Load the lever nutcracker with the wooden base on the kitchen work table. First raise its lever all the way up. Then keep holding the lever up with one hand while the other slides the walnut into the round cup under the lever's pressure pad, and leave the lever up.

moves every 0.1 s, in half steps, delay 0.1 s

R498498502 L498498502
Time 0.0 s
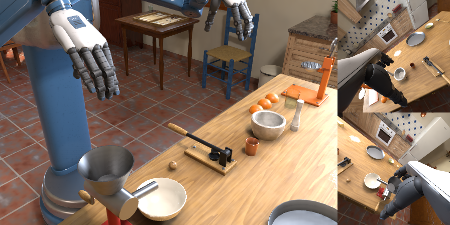C531 R445595447499600500573500432136t521485675i530648677m506649678r482650673l460647646e328593469 L554593558500600501426499568136t521516675i530351677m506351678r482350673l460353646e530590675

Ri499500500m500497500
Ri497500500m500473498r500485502l500497502
Ri494500500m501438479r501441491l502469509
Ri493500499m502423446r502416458l509424494
Rm503445439r503430424l510414454
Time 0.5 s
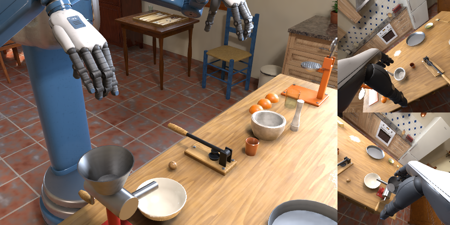C531 R445595447499600500573501432127t521485675i527648677m506617674r482626674l461638650e328593469 L554593558500600501426499568136t521516675i530351677m506351678r482350673l460353646e530590675

Rm502477457r501468434l506445436
Rr501494466l501486452
Rm500499491r501500492l500501478
Ri500501500m500500494r501501497l501502491
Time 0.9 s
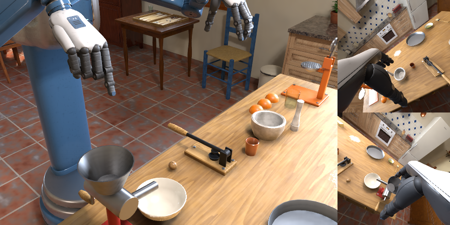C531 R445595447499600500573500432097t521484675i522643678m509562611r485556596l469554591e328593469 L554593558500600501426499568136t521516675i530351677m506351678r482350673l460353646e530590675

R502502506498498500500t500503501i499498500 L496502504498500498500t500497501i500503501m500504500r500504500l500503501
R507510511496494500500t500507501i500495500 L490510505494502498500t500493501i500507501m500507500r500507500l500505503
R515524519494486500500t500510501i500491500m500500499 L478526505490504493500t500490501i500510501m500510500r500510500l500507504
R524538528490480499500t500511501i500490500 L468542506485504489500t500489500i500510500m500511500r500510500l500506503
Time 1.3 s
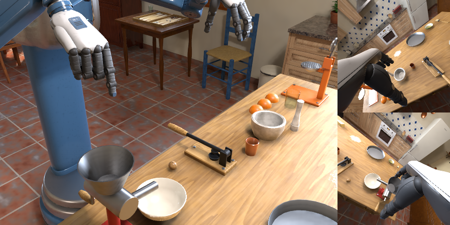C531 R446596448499600499575500434092t522487676i521640678m509562606r486557593l470556585e329594469 L553594558501600499427501568136t522512676i530355678m506355678r482354673l460356647e530591676

R532552536486474497500t500510500i500490500 L456560503479506487500t500490500i500509500m500511500r500511500l500506503
R537562543484468497500t500510500i500490500 L448572505475508486500t500490500i500510500m500511500r500511500l500506503
R541568545482466499500t500511500i500490500 L442578504475508486500t500490500i500510500m500511500r500511500l500506503
R541570547482464499500t500511500i500490500 L442580504475508484500t500489500i500511500m500511500r500511500l501507503
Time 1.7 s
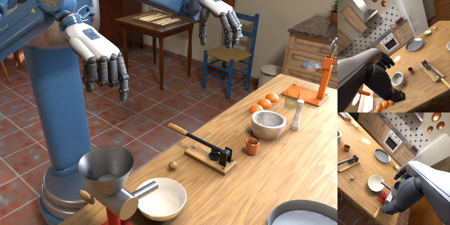C531 R453607454501599489586494449072t522502677i522627678m509562605r486557593l470556585e328600471 L545606558510598485431518570109t522499677i530369678m506369678r482368673l460363651e525601689

R541572545482464497500t500511500i500489500 L444580500475508484500t500489500i500511500m500510500r500510500l501508503
R541572545482464497500t500510500i500489500 L444580500473508484500t500489500i500511500m500510500r500510500l500509502
R541572545482466497500t500510500i500495500 L442580500473508484500t500490500i500511500m500511500r500511500l500510501e444558564
R541572545482466495500t500510500i500496500 L442582500473510484500t500490500i500510500m500511500r500511500l500510500
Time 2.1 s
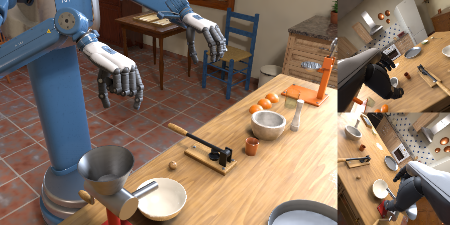C531 R462622462505597477596489475051t522515677i522613678m509562605r486557593l470556585e328607474 L534622557521592467438539568081t522485677i530383678m506382678r482381673l461374655e515614704

R539572545482464495500t500502500i500495500 L444582498475510484500t500490500i500505500m500505500r500505500l500509499
R537572541484466497500t500511499i501483498m500500497r500500497l501500497 L446582496475508484500t500498500i500505500m500505500r500505500l500510500
R538570539484466497500t499500500i500499500m500500501r500500501l501500500 L448580495475508484500t500498500l500504500
R538572537484466497500t500503500i499500500m500500501r500500501 L450582495475508484500m500501500l500504500
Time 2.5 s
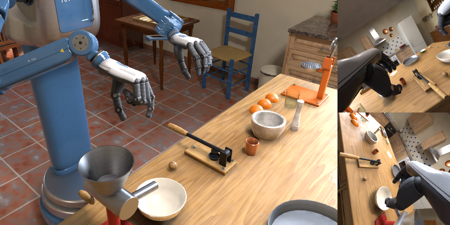C531 R472637471513593467599487501039t522523677i522605678m509562605r486557593l470556584e328613477 L523638555529581449448558563061t522474677i530392678m506392678r482391673l461388655e500628716

R536572534484468497500t500498500i499508501 L450580495475508484500t500501500m500501500l499500500e386590520
R534566532484468497500 L452578493475506484500t500498500l500502500e371594509
R530560530486470497500t500499500 L456572491477506486500t500491499i500505499m500503499e358594495
R523548522488476497500 L466558494483506489500t500498500i501500500m500501500l500501500
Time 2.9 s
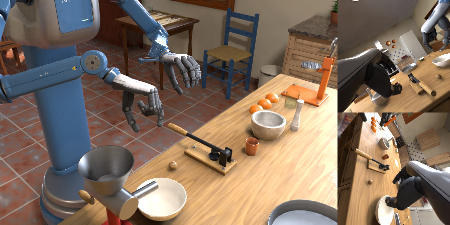C531 R480652478522589460596488527038t521525676i521608678m509562606r486557594l470556585e331618480 L514653553534567434460574554059t522475677i530395678m506394678r482394673l461390655e477645721

R515538513492482497500 L476544494486504493500i500499500e395558481
R513528511494486498500 L482534495488502493500e404548474
R513528513494486498500 L482532493488502493500t500501500e388552462
R513528513494486498500 L480532493490502495500e367554449
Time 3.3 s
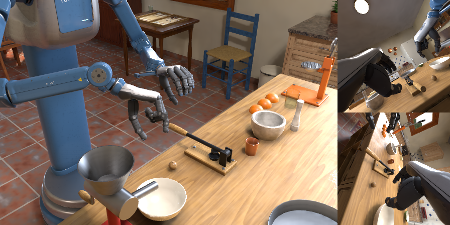C531 R485661481529586457591490541039t521525677i521608678m509562606r486557594l470556585e333620481 L508663551536557426467582547056t522472677i530395678m506395678r482394673l461391655e452659719

R511526511494488500500 L482530493490502495500
R511522509494490500500 L486526495490502495500
R509522509494488500500 L488526495492502495500
R510524507494488500500 L488526495492500495500
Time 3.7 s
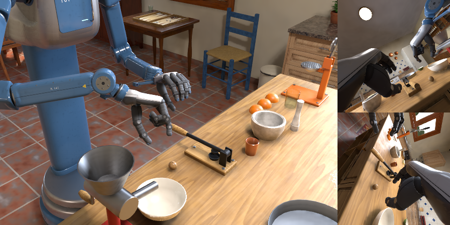C531 R488667483533583456586492550039t521525677i521608678m509562606r486557594l470556585e335621482 L505669549536550421472586542056t522472676i530395678m506395678r482394673l461391655e423669706

R512522507496488498500 L486528495492502495500
R511524509496488498500 L486526493490502495500
R515536509492484499500 L485536487486504493500e447504426
R521552511486476499500 L479550479483504489500e467502428
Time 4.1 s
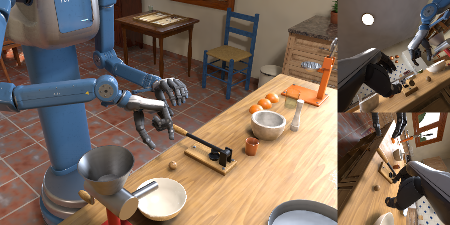C531 R491673484538581456581493558039t521525677i521608678m509562606r486557594l470556585e336621482 L502674547537543418477590537056t522472676i530395678m506395678r482394673l461391655e402671690

R521556509486476499500 L484548475483504489500e492504439
R518546505490480499500 L492536473487504491500e515506455
R510528503494486500500 L497522478490504495500e530506476
R506516502496490500500 L499514488494504498500e529504490
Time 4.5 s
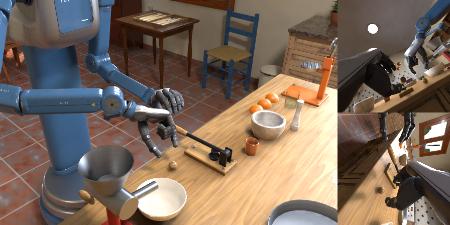C531 R496684486545577455571499570039t521525677i521608678m509562606r486557594l470556585e341620482 L499683542537530412485595526056t522472676i530395678m506395678r482394673l461391655e397672677

R502506504 L500506496e522504497
Le512502499
L500496502500500500500
hold
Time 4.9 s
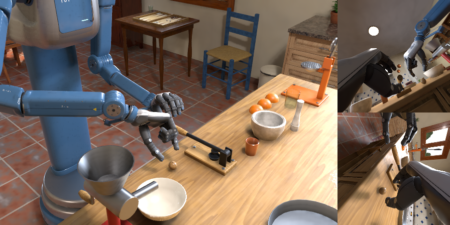C531 R497686486547576456568500573039t521525677i521608678m509562606r486557594l470556585e342619481 L499685540536527411487596524056t522472676i530395678m506395678r482394673l461391655e400672676

hold
hold
R500496504
R500494506 L500496504
hold
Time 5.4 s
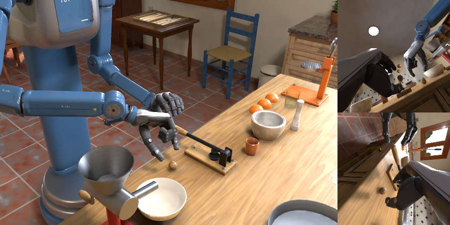C531 R497686486547577456568500573039t521525677i521608678m509562606r486557594l470556585e342619481 L499685540537527411487596524056t522472676i530395678m506395678r482394673l461391655e400672676

hold
R500498504
hold
L502498498t500497500i500503500m500503500r500503500l500502500
L507500488t500495500i500505500m500505500r500505500l500505500e522504493
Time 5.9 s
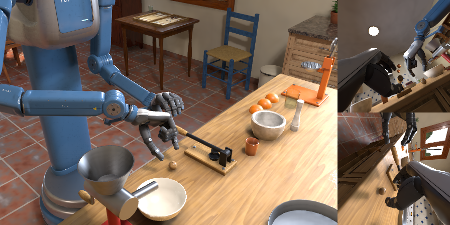C531 R497686486547577456568500573039t521525677i521608678m509562606r486557594l470556585e342619482 L499685540537527411487596524056t522472676i530395678m506395678r482394673l461391655e400672676

L512502477i500505500m500505500r500505500e537506490
L518502469t500496500i500505500m500505500r500505500l500505500e547506487
L518504465t500497500i500505500m500505500r500505500l500505500e549504485
L516502465t500496500i500505500m500505500r500505500l500505500e549504485
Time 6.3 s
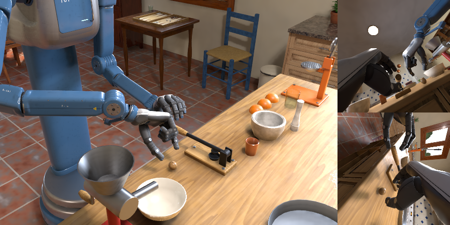C531 R497686486547577456568500573039t521525677i521608678m509562606r486557594l470556585e342619482 L502686533536526411487596523042t522466677i530402678m506403678r482401673l461398655e408673674

L514502471t499496500i500505500m500505500r500505500l500505500e545502487
L511500479t499496500i500505500m500505500r500505500l500505500e537502488
L507500484t500496500i500505500m500505500r500505500l500505500
L507500492502500500500t500496500i500505500m500505500r500505500l500506500
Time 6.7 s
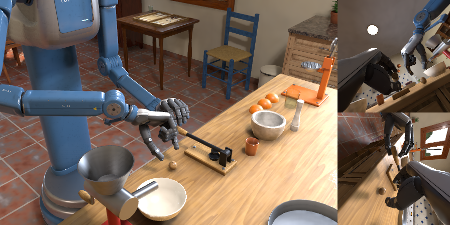C531 R497686486547577456568500573039t521525677i521608678m509562606r486557594l470556585e342619482 L505686528536527411487596523033t521462677i530408678m506408678r482407673l461404655e414673673

L502498496t500496500i500505500m500505500r500505500l500506500
L502498498t500495500i500505500m500505500r500505500l500506500
L502494498t500501500i500505500m500505500r500505500l500506500
L502484500502500502500t500501500i500506500m500499500r500505500l500506500
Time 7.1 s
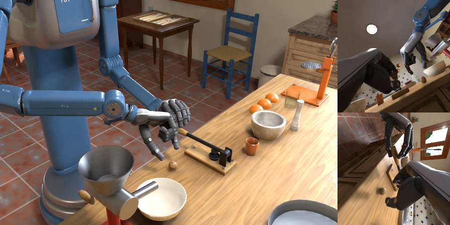C531 R497686486547577456568500573039t521525677i521608678m509562606r486557594l470556585e342619481 L505687526536527411487596524023t522459677i529415678m506414678r482414673l460412655e416674671

L502470500506500506500i500506500r500505500l500506500
L504446498511500513500i500506500r500505500l500506500
L506424496515500517500i500506500r500505500l500506500
L511410493517500519500i500506500r500505500l501505500
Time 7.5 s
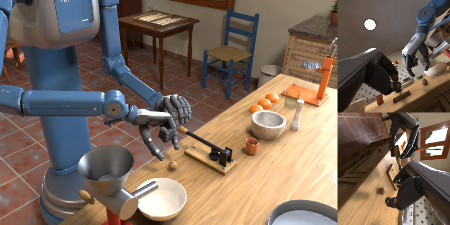C531 R497686486547577456568500573039t521525677i521608678m509562606r486557594l470556585e342619481 L506680525534535413480593530027t521465678i530421678m506412678r482420673l460419655e418674676

L515406489519500519500t500486497i500503498m500502499r500502500l501500500
L523402482519500521500t501477494i500506496m500505498
L528404476521500521500t502469491i499509495m500507497e677454518
L532406472523502522500t502473492i499512495m500505498e675442492
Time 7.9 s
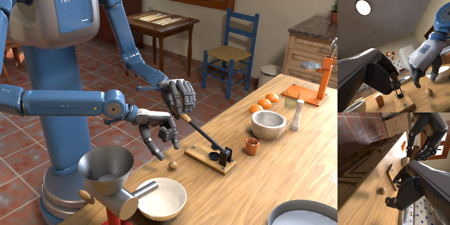C531 R497686486547577456568500573039t521525677i521608678m509562606r486557594l470556585e342619481 L510662522527553419465584543018t522459676i530423677m506416677r482423673l461421655e443670687

L538412468523502522500t502477494i499515495m500504499e668432471
R498498502 L542416465521502521500i499515494m500505498r500501500e659424456
L547422461521502521500i498515494m501507498e644418443
L551426457521502521500l500501500e627416432
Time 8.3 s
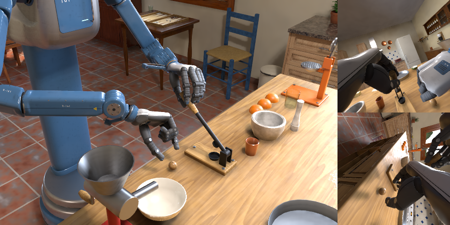C531 R497686486547577456568500573039t521525677i521608678m509562606r486557594l470556585e342619481 L518644514515570430451566557013t522455676i530425677m505416677r482423673l461420655e483653680

Re508492497 L555430456521500521500e611414423
L561434450523500522500e598410416
L568438444522500524500
L574444437522500524500
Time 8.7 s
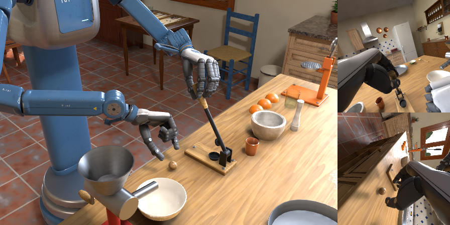C531 R497686486547577456568500573039t521525677i521608678m509562606r486557594l470556585e342618481 L529633503501582443441547566013t523455676i529426677m506417677r482423673l461421655e504635663

L581450431524500526500
L583458429524500526500t499479493i500512495
L583468429522500524500
L579478433519498521500
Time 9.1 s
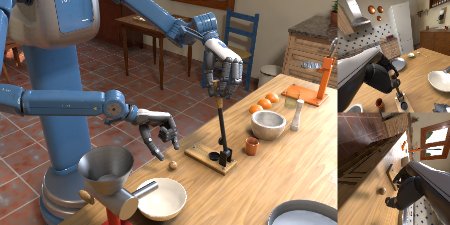C531 R497686486547577456568500573039t521525677i521608678m509562606r486557594l470556585e342618481 L542626491486590458436524573012t524454676i530426677m506417677r482423673l461421655e512620646

L570486439517498519500t497481494m500507497
L559492450515498515500
L549496459511496511500
L536498470506496504500
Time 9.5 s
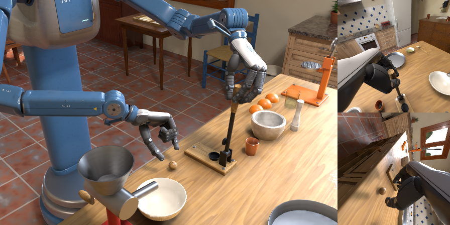C531 R497686486547577456568500573039t521525677i521608678m509562606r486557594l470556585e342618481 L555625479471591472434502575011t523454675i530427677m506416677r482423673l461421655e513602622

L525498484500498500500
L515498493498498498500
Lt498482495m501508496
hold
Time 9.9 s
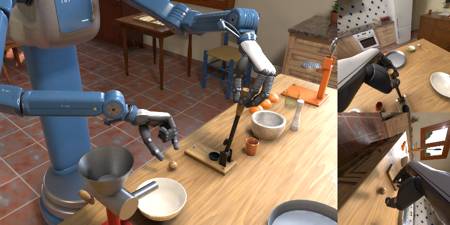C531 R497686486547577456568500573039t521525677i521608678m509562606r486557594l470556585e342618481 L559626476468591475434498575011t523453675i530427677m506416677r482423673l461421655e511594613

hold
R504508502t500502500i500499500
R506520498t500506499i500495499m500500498r500500499l500500499
R510532495t500502500i500498500m501500500r500500501l500499500 L504496502t497482495m500509495
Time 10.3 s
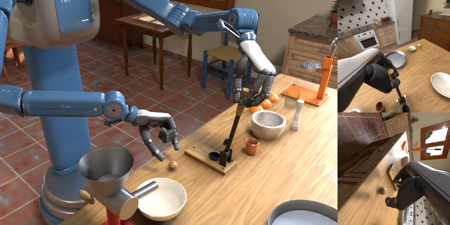C531 R497687486547577456568500573038t521525677i521608678m509562605r486557594l470556585e342619481 L559626475469592474433498575011t523454676i530427677m506416677r482423673l461421655e511594613

R513536493t500504500i500496500m500500501l500499500
R513538493t500506500i500494500m500500501r500500501l500500501
R511532493t500509500i500490500l500501500
R506524496t500511500i500489500 Li499510496m501509495
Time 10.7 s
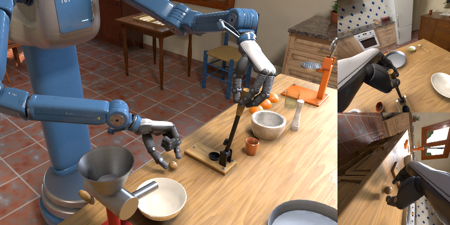C531 R500696483547577456568500573028t521532676i522602678m509562605r486557594l470555585e346620483 L559626475469592474433499575010t522454676i530427676m505416677r482423673l461421655e511594613

R502514500t500510500i500489500
R498508502t500509500i500489500
R500502504t500508500i500495500
Rt500500499i500497499r500500499
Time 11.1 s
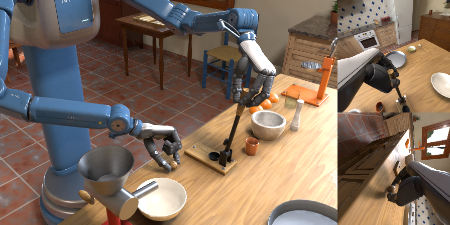C531 R500699482547577456568500573013t521542677i521591679m509562605r486557594l469556585e347622484 L559626475469592474433499575010t522454676i530427676m505416677r482423673l461421655e511594613

Rt502504498i501494497m500500497r500500497l501500497
Rt502507497i501490496m500499495r500500496l501501496
R498498504t501509498i501492498m500500495r500500496
R498498504t501510498m500500495r500500496l501501496
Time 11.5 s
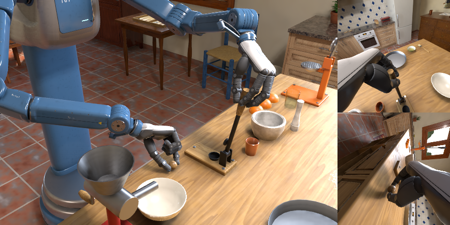C531 R501699482547577456568500573013t522541676i522589677m509561602r486557591l470556582e347622484 L559626475469592474433499575010t522454676i530427676m505416677r482423673l461421655e511594613

Rm500500495r500500496
Ri501492498m500500496r500500496l501501497 Lt497482494i498509496m501510495
Rt501508498i501491498m500500496r500501496l500501497
Rm500500496r500501496l500501497
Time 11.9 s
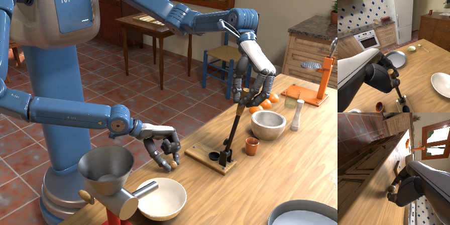C531 R500699482547577456568500573012t521542676i522590678m509562596r486557586l470557578e347622484 L559626475469592474433499575011t522454676i530427676m506416677r482423673l461421655e511594613

R500496504
R502486504m500500496r499501496l500501497
R506472504
R517450509m500501497r499502497l500501498
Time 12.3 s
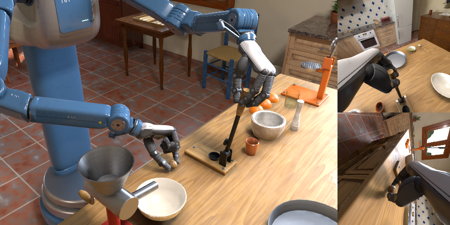C531 R501697482547576456568500573013t522542676i522590678m510562591r486558581l469559573e347621483 L559626475469592474433499575011t522454676i529427676m506416677r482423673l461421655e511594613

R533436514
R555438520
R573450525m500501499r500502499l500500499 Lt497483495m501511495
R582466530
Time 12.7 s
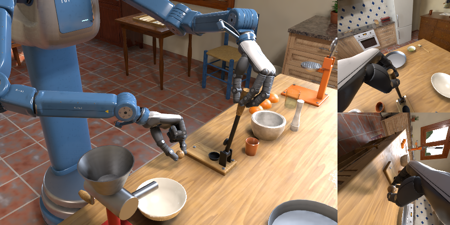C531 R509686485547577456568500573013t522542676i522590678m510563589r486560580l469560573e352619483 L559626475469592474433499575011t522453676i529427676m506416677r482423673l461421655e511594613

R584478528
R584490528
R582498528
R574506527
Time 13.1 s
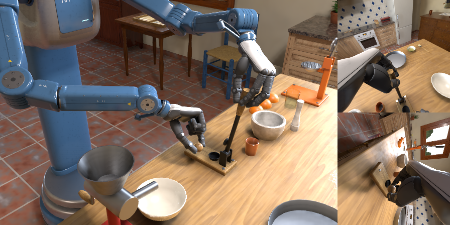C531 R530683491546577457568500573013t522542676i522590678m510564589r486561579l468560572e375617489 L559626475469592474433499575011t522454676i529427676m506416677r482423673l461421655e511594613

R563510522
R543510517 Lt496483494i500509497m501512494
R521510511
R506506506
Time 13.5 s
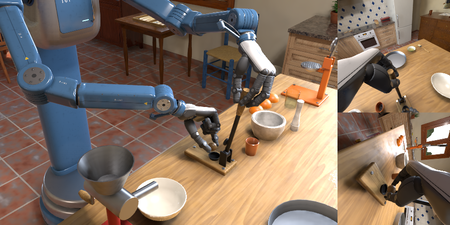C531 R540686493546577456568500573013t522542676i522590678m510564589r486561579l468560572e384617495 L559626475469592474433499575011t522454676i530427677m506416677r482423673l461421655e511594613

hold
hold
hold
hold
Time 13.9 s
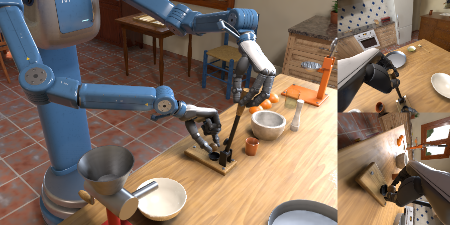C531 R540686494547577456568500573013t522542676i522590678m510564589r486561579l468560572e385618495 L559626475469591474433499574011t522454676i530427677m506416676r482423673l461421655e511594613

R500496504
R500500502
R502508500t499508498
R502516500
R504520500
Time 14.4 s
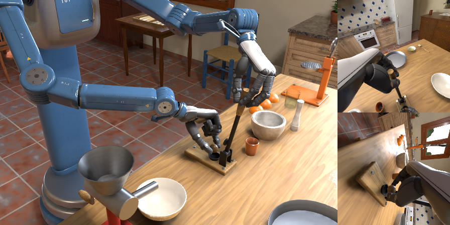C531 R541688493547577456568500573013t521542676i522590678m510564589r486561579l468560572e386618496 L559626475469591474433499574011t522454676i530427677m506416676r482423673l461421655e511594613

R504518500
R502516500
R498510502t500504499i501496499
R498506502t501500500i500499500
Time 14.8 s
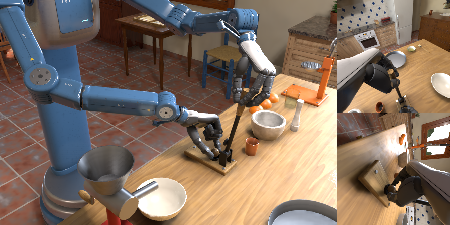C531 R542692493547577456568500573014t521542676i522590678m510564589r486561579l468560572e388619498 L559626475469591474433499574011t522454676i530427677m506416676r482423673l461421655e511594613

R498500504t500499500i500501500
hold
Rt500499500i500501500 Lt496483495i498507497
R498500502i500501500
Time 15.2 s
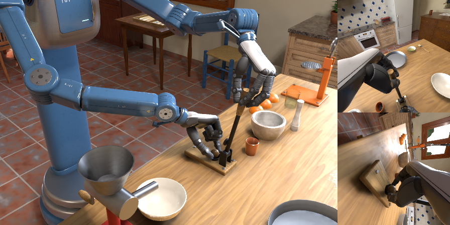C531 R542693493547577456568500573016t520540676i521591678m510564589r486561579l468560572e388620498 L559626475469591474433499574011t522454676i530427677m506416676r482423673l461421655e511594613

Rt501495500i500505500m500500501r500500501l500500501
Rt501494500i500507499m500500503r500499502l500499502
Rt501493501i500507500m499498510r500497509l501497507
Rt501495501m499499508r500498506l502495507
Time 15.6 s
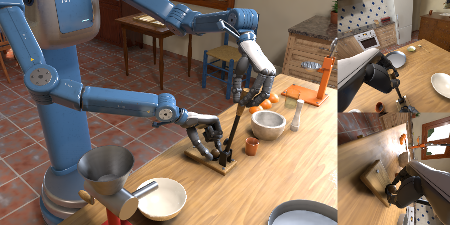C531 R542693492547577456568500573024t521535676i521597678m510564591r486560581l468559573e388620499 L559626475469592474433499575011t521454676i529427677m506416676r482423673l461421655e511594613

R496490506t501495500i500503500m499500509r500496506l501498507
R491480507t500494500i500505500m500500503r500499507l500501504
R477468509t500492500i500507500m500500503l500501504
R459456509t500491500i500509500m500500503
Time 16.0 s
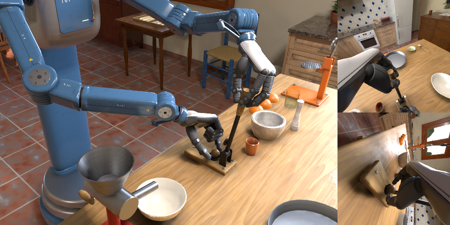C531 R541691493547576456568500573033t521529677i522603678m509562600r486557591l469556582e387619498 L559626475469591474433499575011t521454676i529427677m506416676r482423673l461421655e511594613

R437452508t500493500i500508500r500500502
R418454505m500500504l501499501e429492457
R404464500t500499500
R398474495
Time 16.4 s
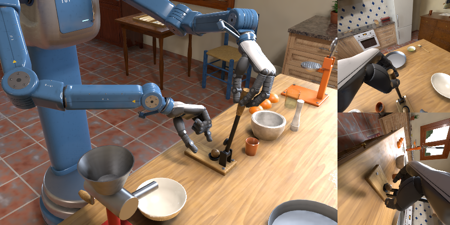C531 R527682494548576456568500573045t521521677i522612678m509562604r486557594l469555584e373619490 L559626475469592474433499575011t521454676i529427677m506416676r482423673l461421655e511594613

R402482493502500502500
R414488492
R432494495
R456496497
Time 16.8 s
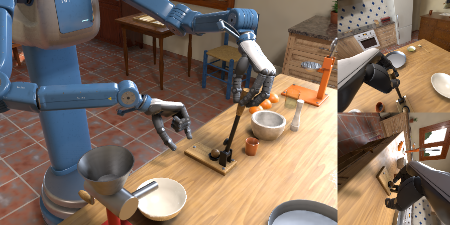C531 R507678492548576456568500573045t521521677i522612678m509562605r486557594l470555584e353618483 L559626475469592474433499575011t521454676i529427677m506416676r482423673l461421655e511594613

R476498500
R492498503
hold
hold
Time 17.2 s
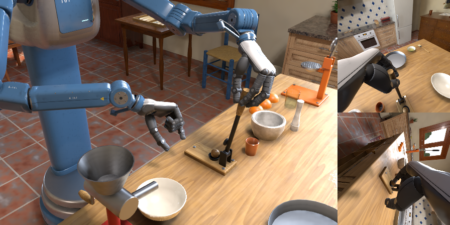C531 R503678491547576456568500573045t521521677i522612678m509562605r486557594l470555584e347618481 L559626475469592474433499575011t521454676i529427677m506416676r482423673l461421655e511594613

hold
L504496506t498491498i500504499m500506497
L501494508t501500500i500501500m500501500
Lt500501500i500499500m500499500r500499500l500499500
R498496504 L502492506
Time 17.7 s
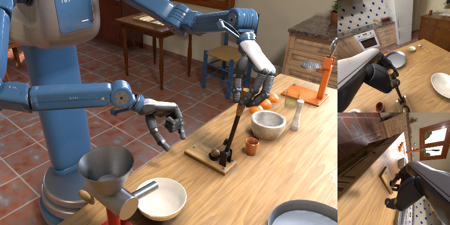C531 R503678491547577456568500573045t521521677i522612678m509562605r486557594l470555584e348618481 L559625475469592474433499575014t522455676i529425678m506415677r482423673l461421655e511594614

L502488506t499501499i500500499m500500499r500498500l500498500
L503486508i500500499m500499499r500498500l500498500
L505482508t499505500i499497499m500496500r500494500l500494500
L507476513t500508500i499486500m500490500r500489500l500489500
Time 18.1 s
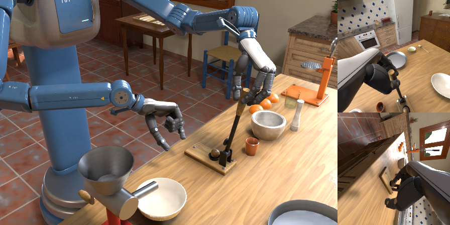C531 R503678491547577456568500573045t521521677i522612678m509562605r486557594l470555584e347618481 L559623476470592474433499575020t521457676i530420678m506412677r482420673l461418655e512594614

L512458525t500510501i499480500m500486501r500485500l501489500
L517444539t500510501i500477498m500487501l500486500e517476517
L518438557t500510501i500479498m500489501r500488500l501487500
R500498504 L515442571t500511500i500481497m500490500r500487500l500485500
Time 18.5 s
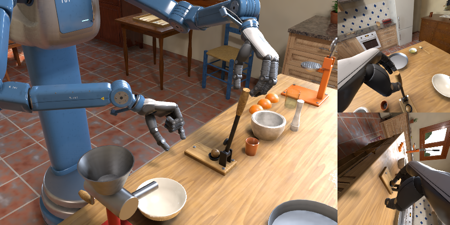C531 R503678491547577456568500573045t521521677i522612678m509562605r486557594l470555584e347618481 L562615482470592473433500574049t521468677i529397677m506398678r482406673l462403655e514592618

L513448581t500511500i501492501m500490500r500486500l499484500
L508454585t500512500i501497502m500489500r500485500l499487500
L507464581t500510500i501499502m500491500r500488500l500490500
L503474568t500505500i500499501m500495500r500492500l500493499
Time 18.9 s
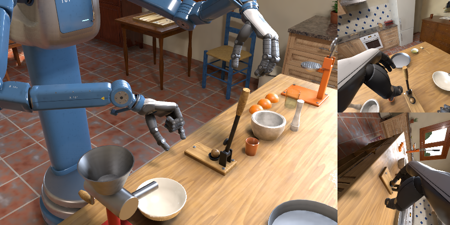C531 R503678491547577456568500573045t521521677i522612678m509562605r486557594l470555584e347618481 L565604499471592472433501574076t521482677i530384677m506385678r482388673l461385656e521593631

L501484548t500501500m500499500
R498498500 L500488530t500499500m500501500
L499494514
hold
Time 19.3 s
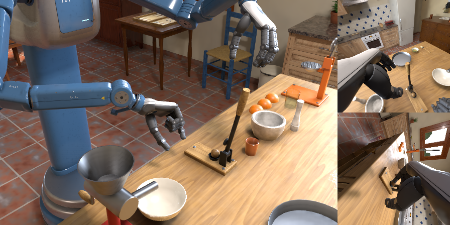C531 R503678491547577456568500573045t521521677i522612678m509562605r486557594l470555584e348618481 L565601508470591472433501574081t521485677i530383678m506382678r482382673l461379655e523594640

hold
hold
hold
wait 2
L494496502
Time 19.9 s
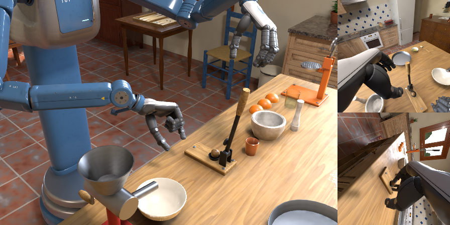C531 R503678491547577456568500573045t521521677i522612678m509562605r486557594l470555584e348617481 L565601508470591473433500574080t521485677i530383678m506382678r482382673l461379655e524594640

R498498502
hold
hold
L498498502
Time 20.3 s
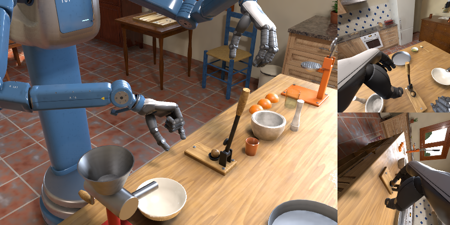C531 R503678491547577456568500573045t521521677i522612678m509562605r486557594l470555584e348618481 L565601508470591473433500574080t521485677i530383678m506382678r482382673l461379655e524594640

hold
hold
hold
hold
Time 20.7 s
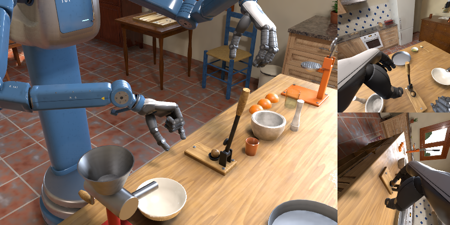C531 R503678491547577456568500573045t521521677i522612678m509562605r486557594l470555584e348618481 L565601508470591473433500574080t521485677i530383678m506382678r482382673l461379655e524594640

hold
hold
hold
hold
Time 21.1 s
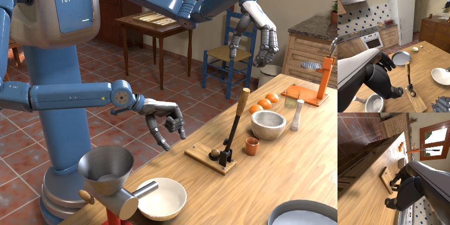C531 R503678491547577456568500573045t521521677i522612678m509562605r486557594l470555584e348618481 L565601508470591473433500574080t521485677i530383678m506382678r482382673l461379655e524594640

done
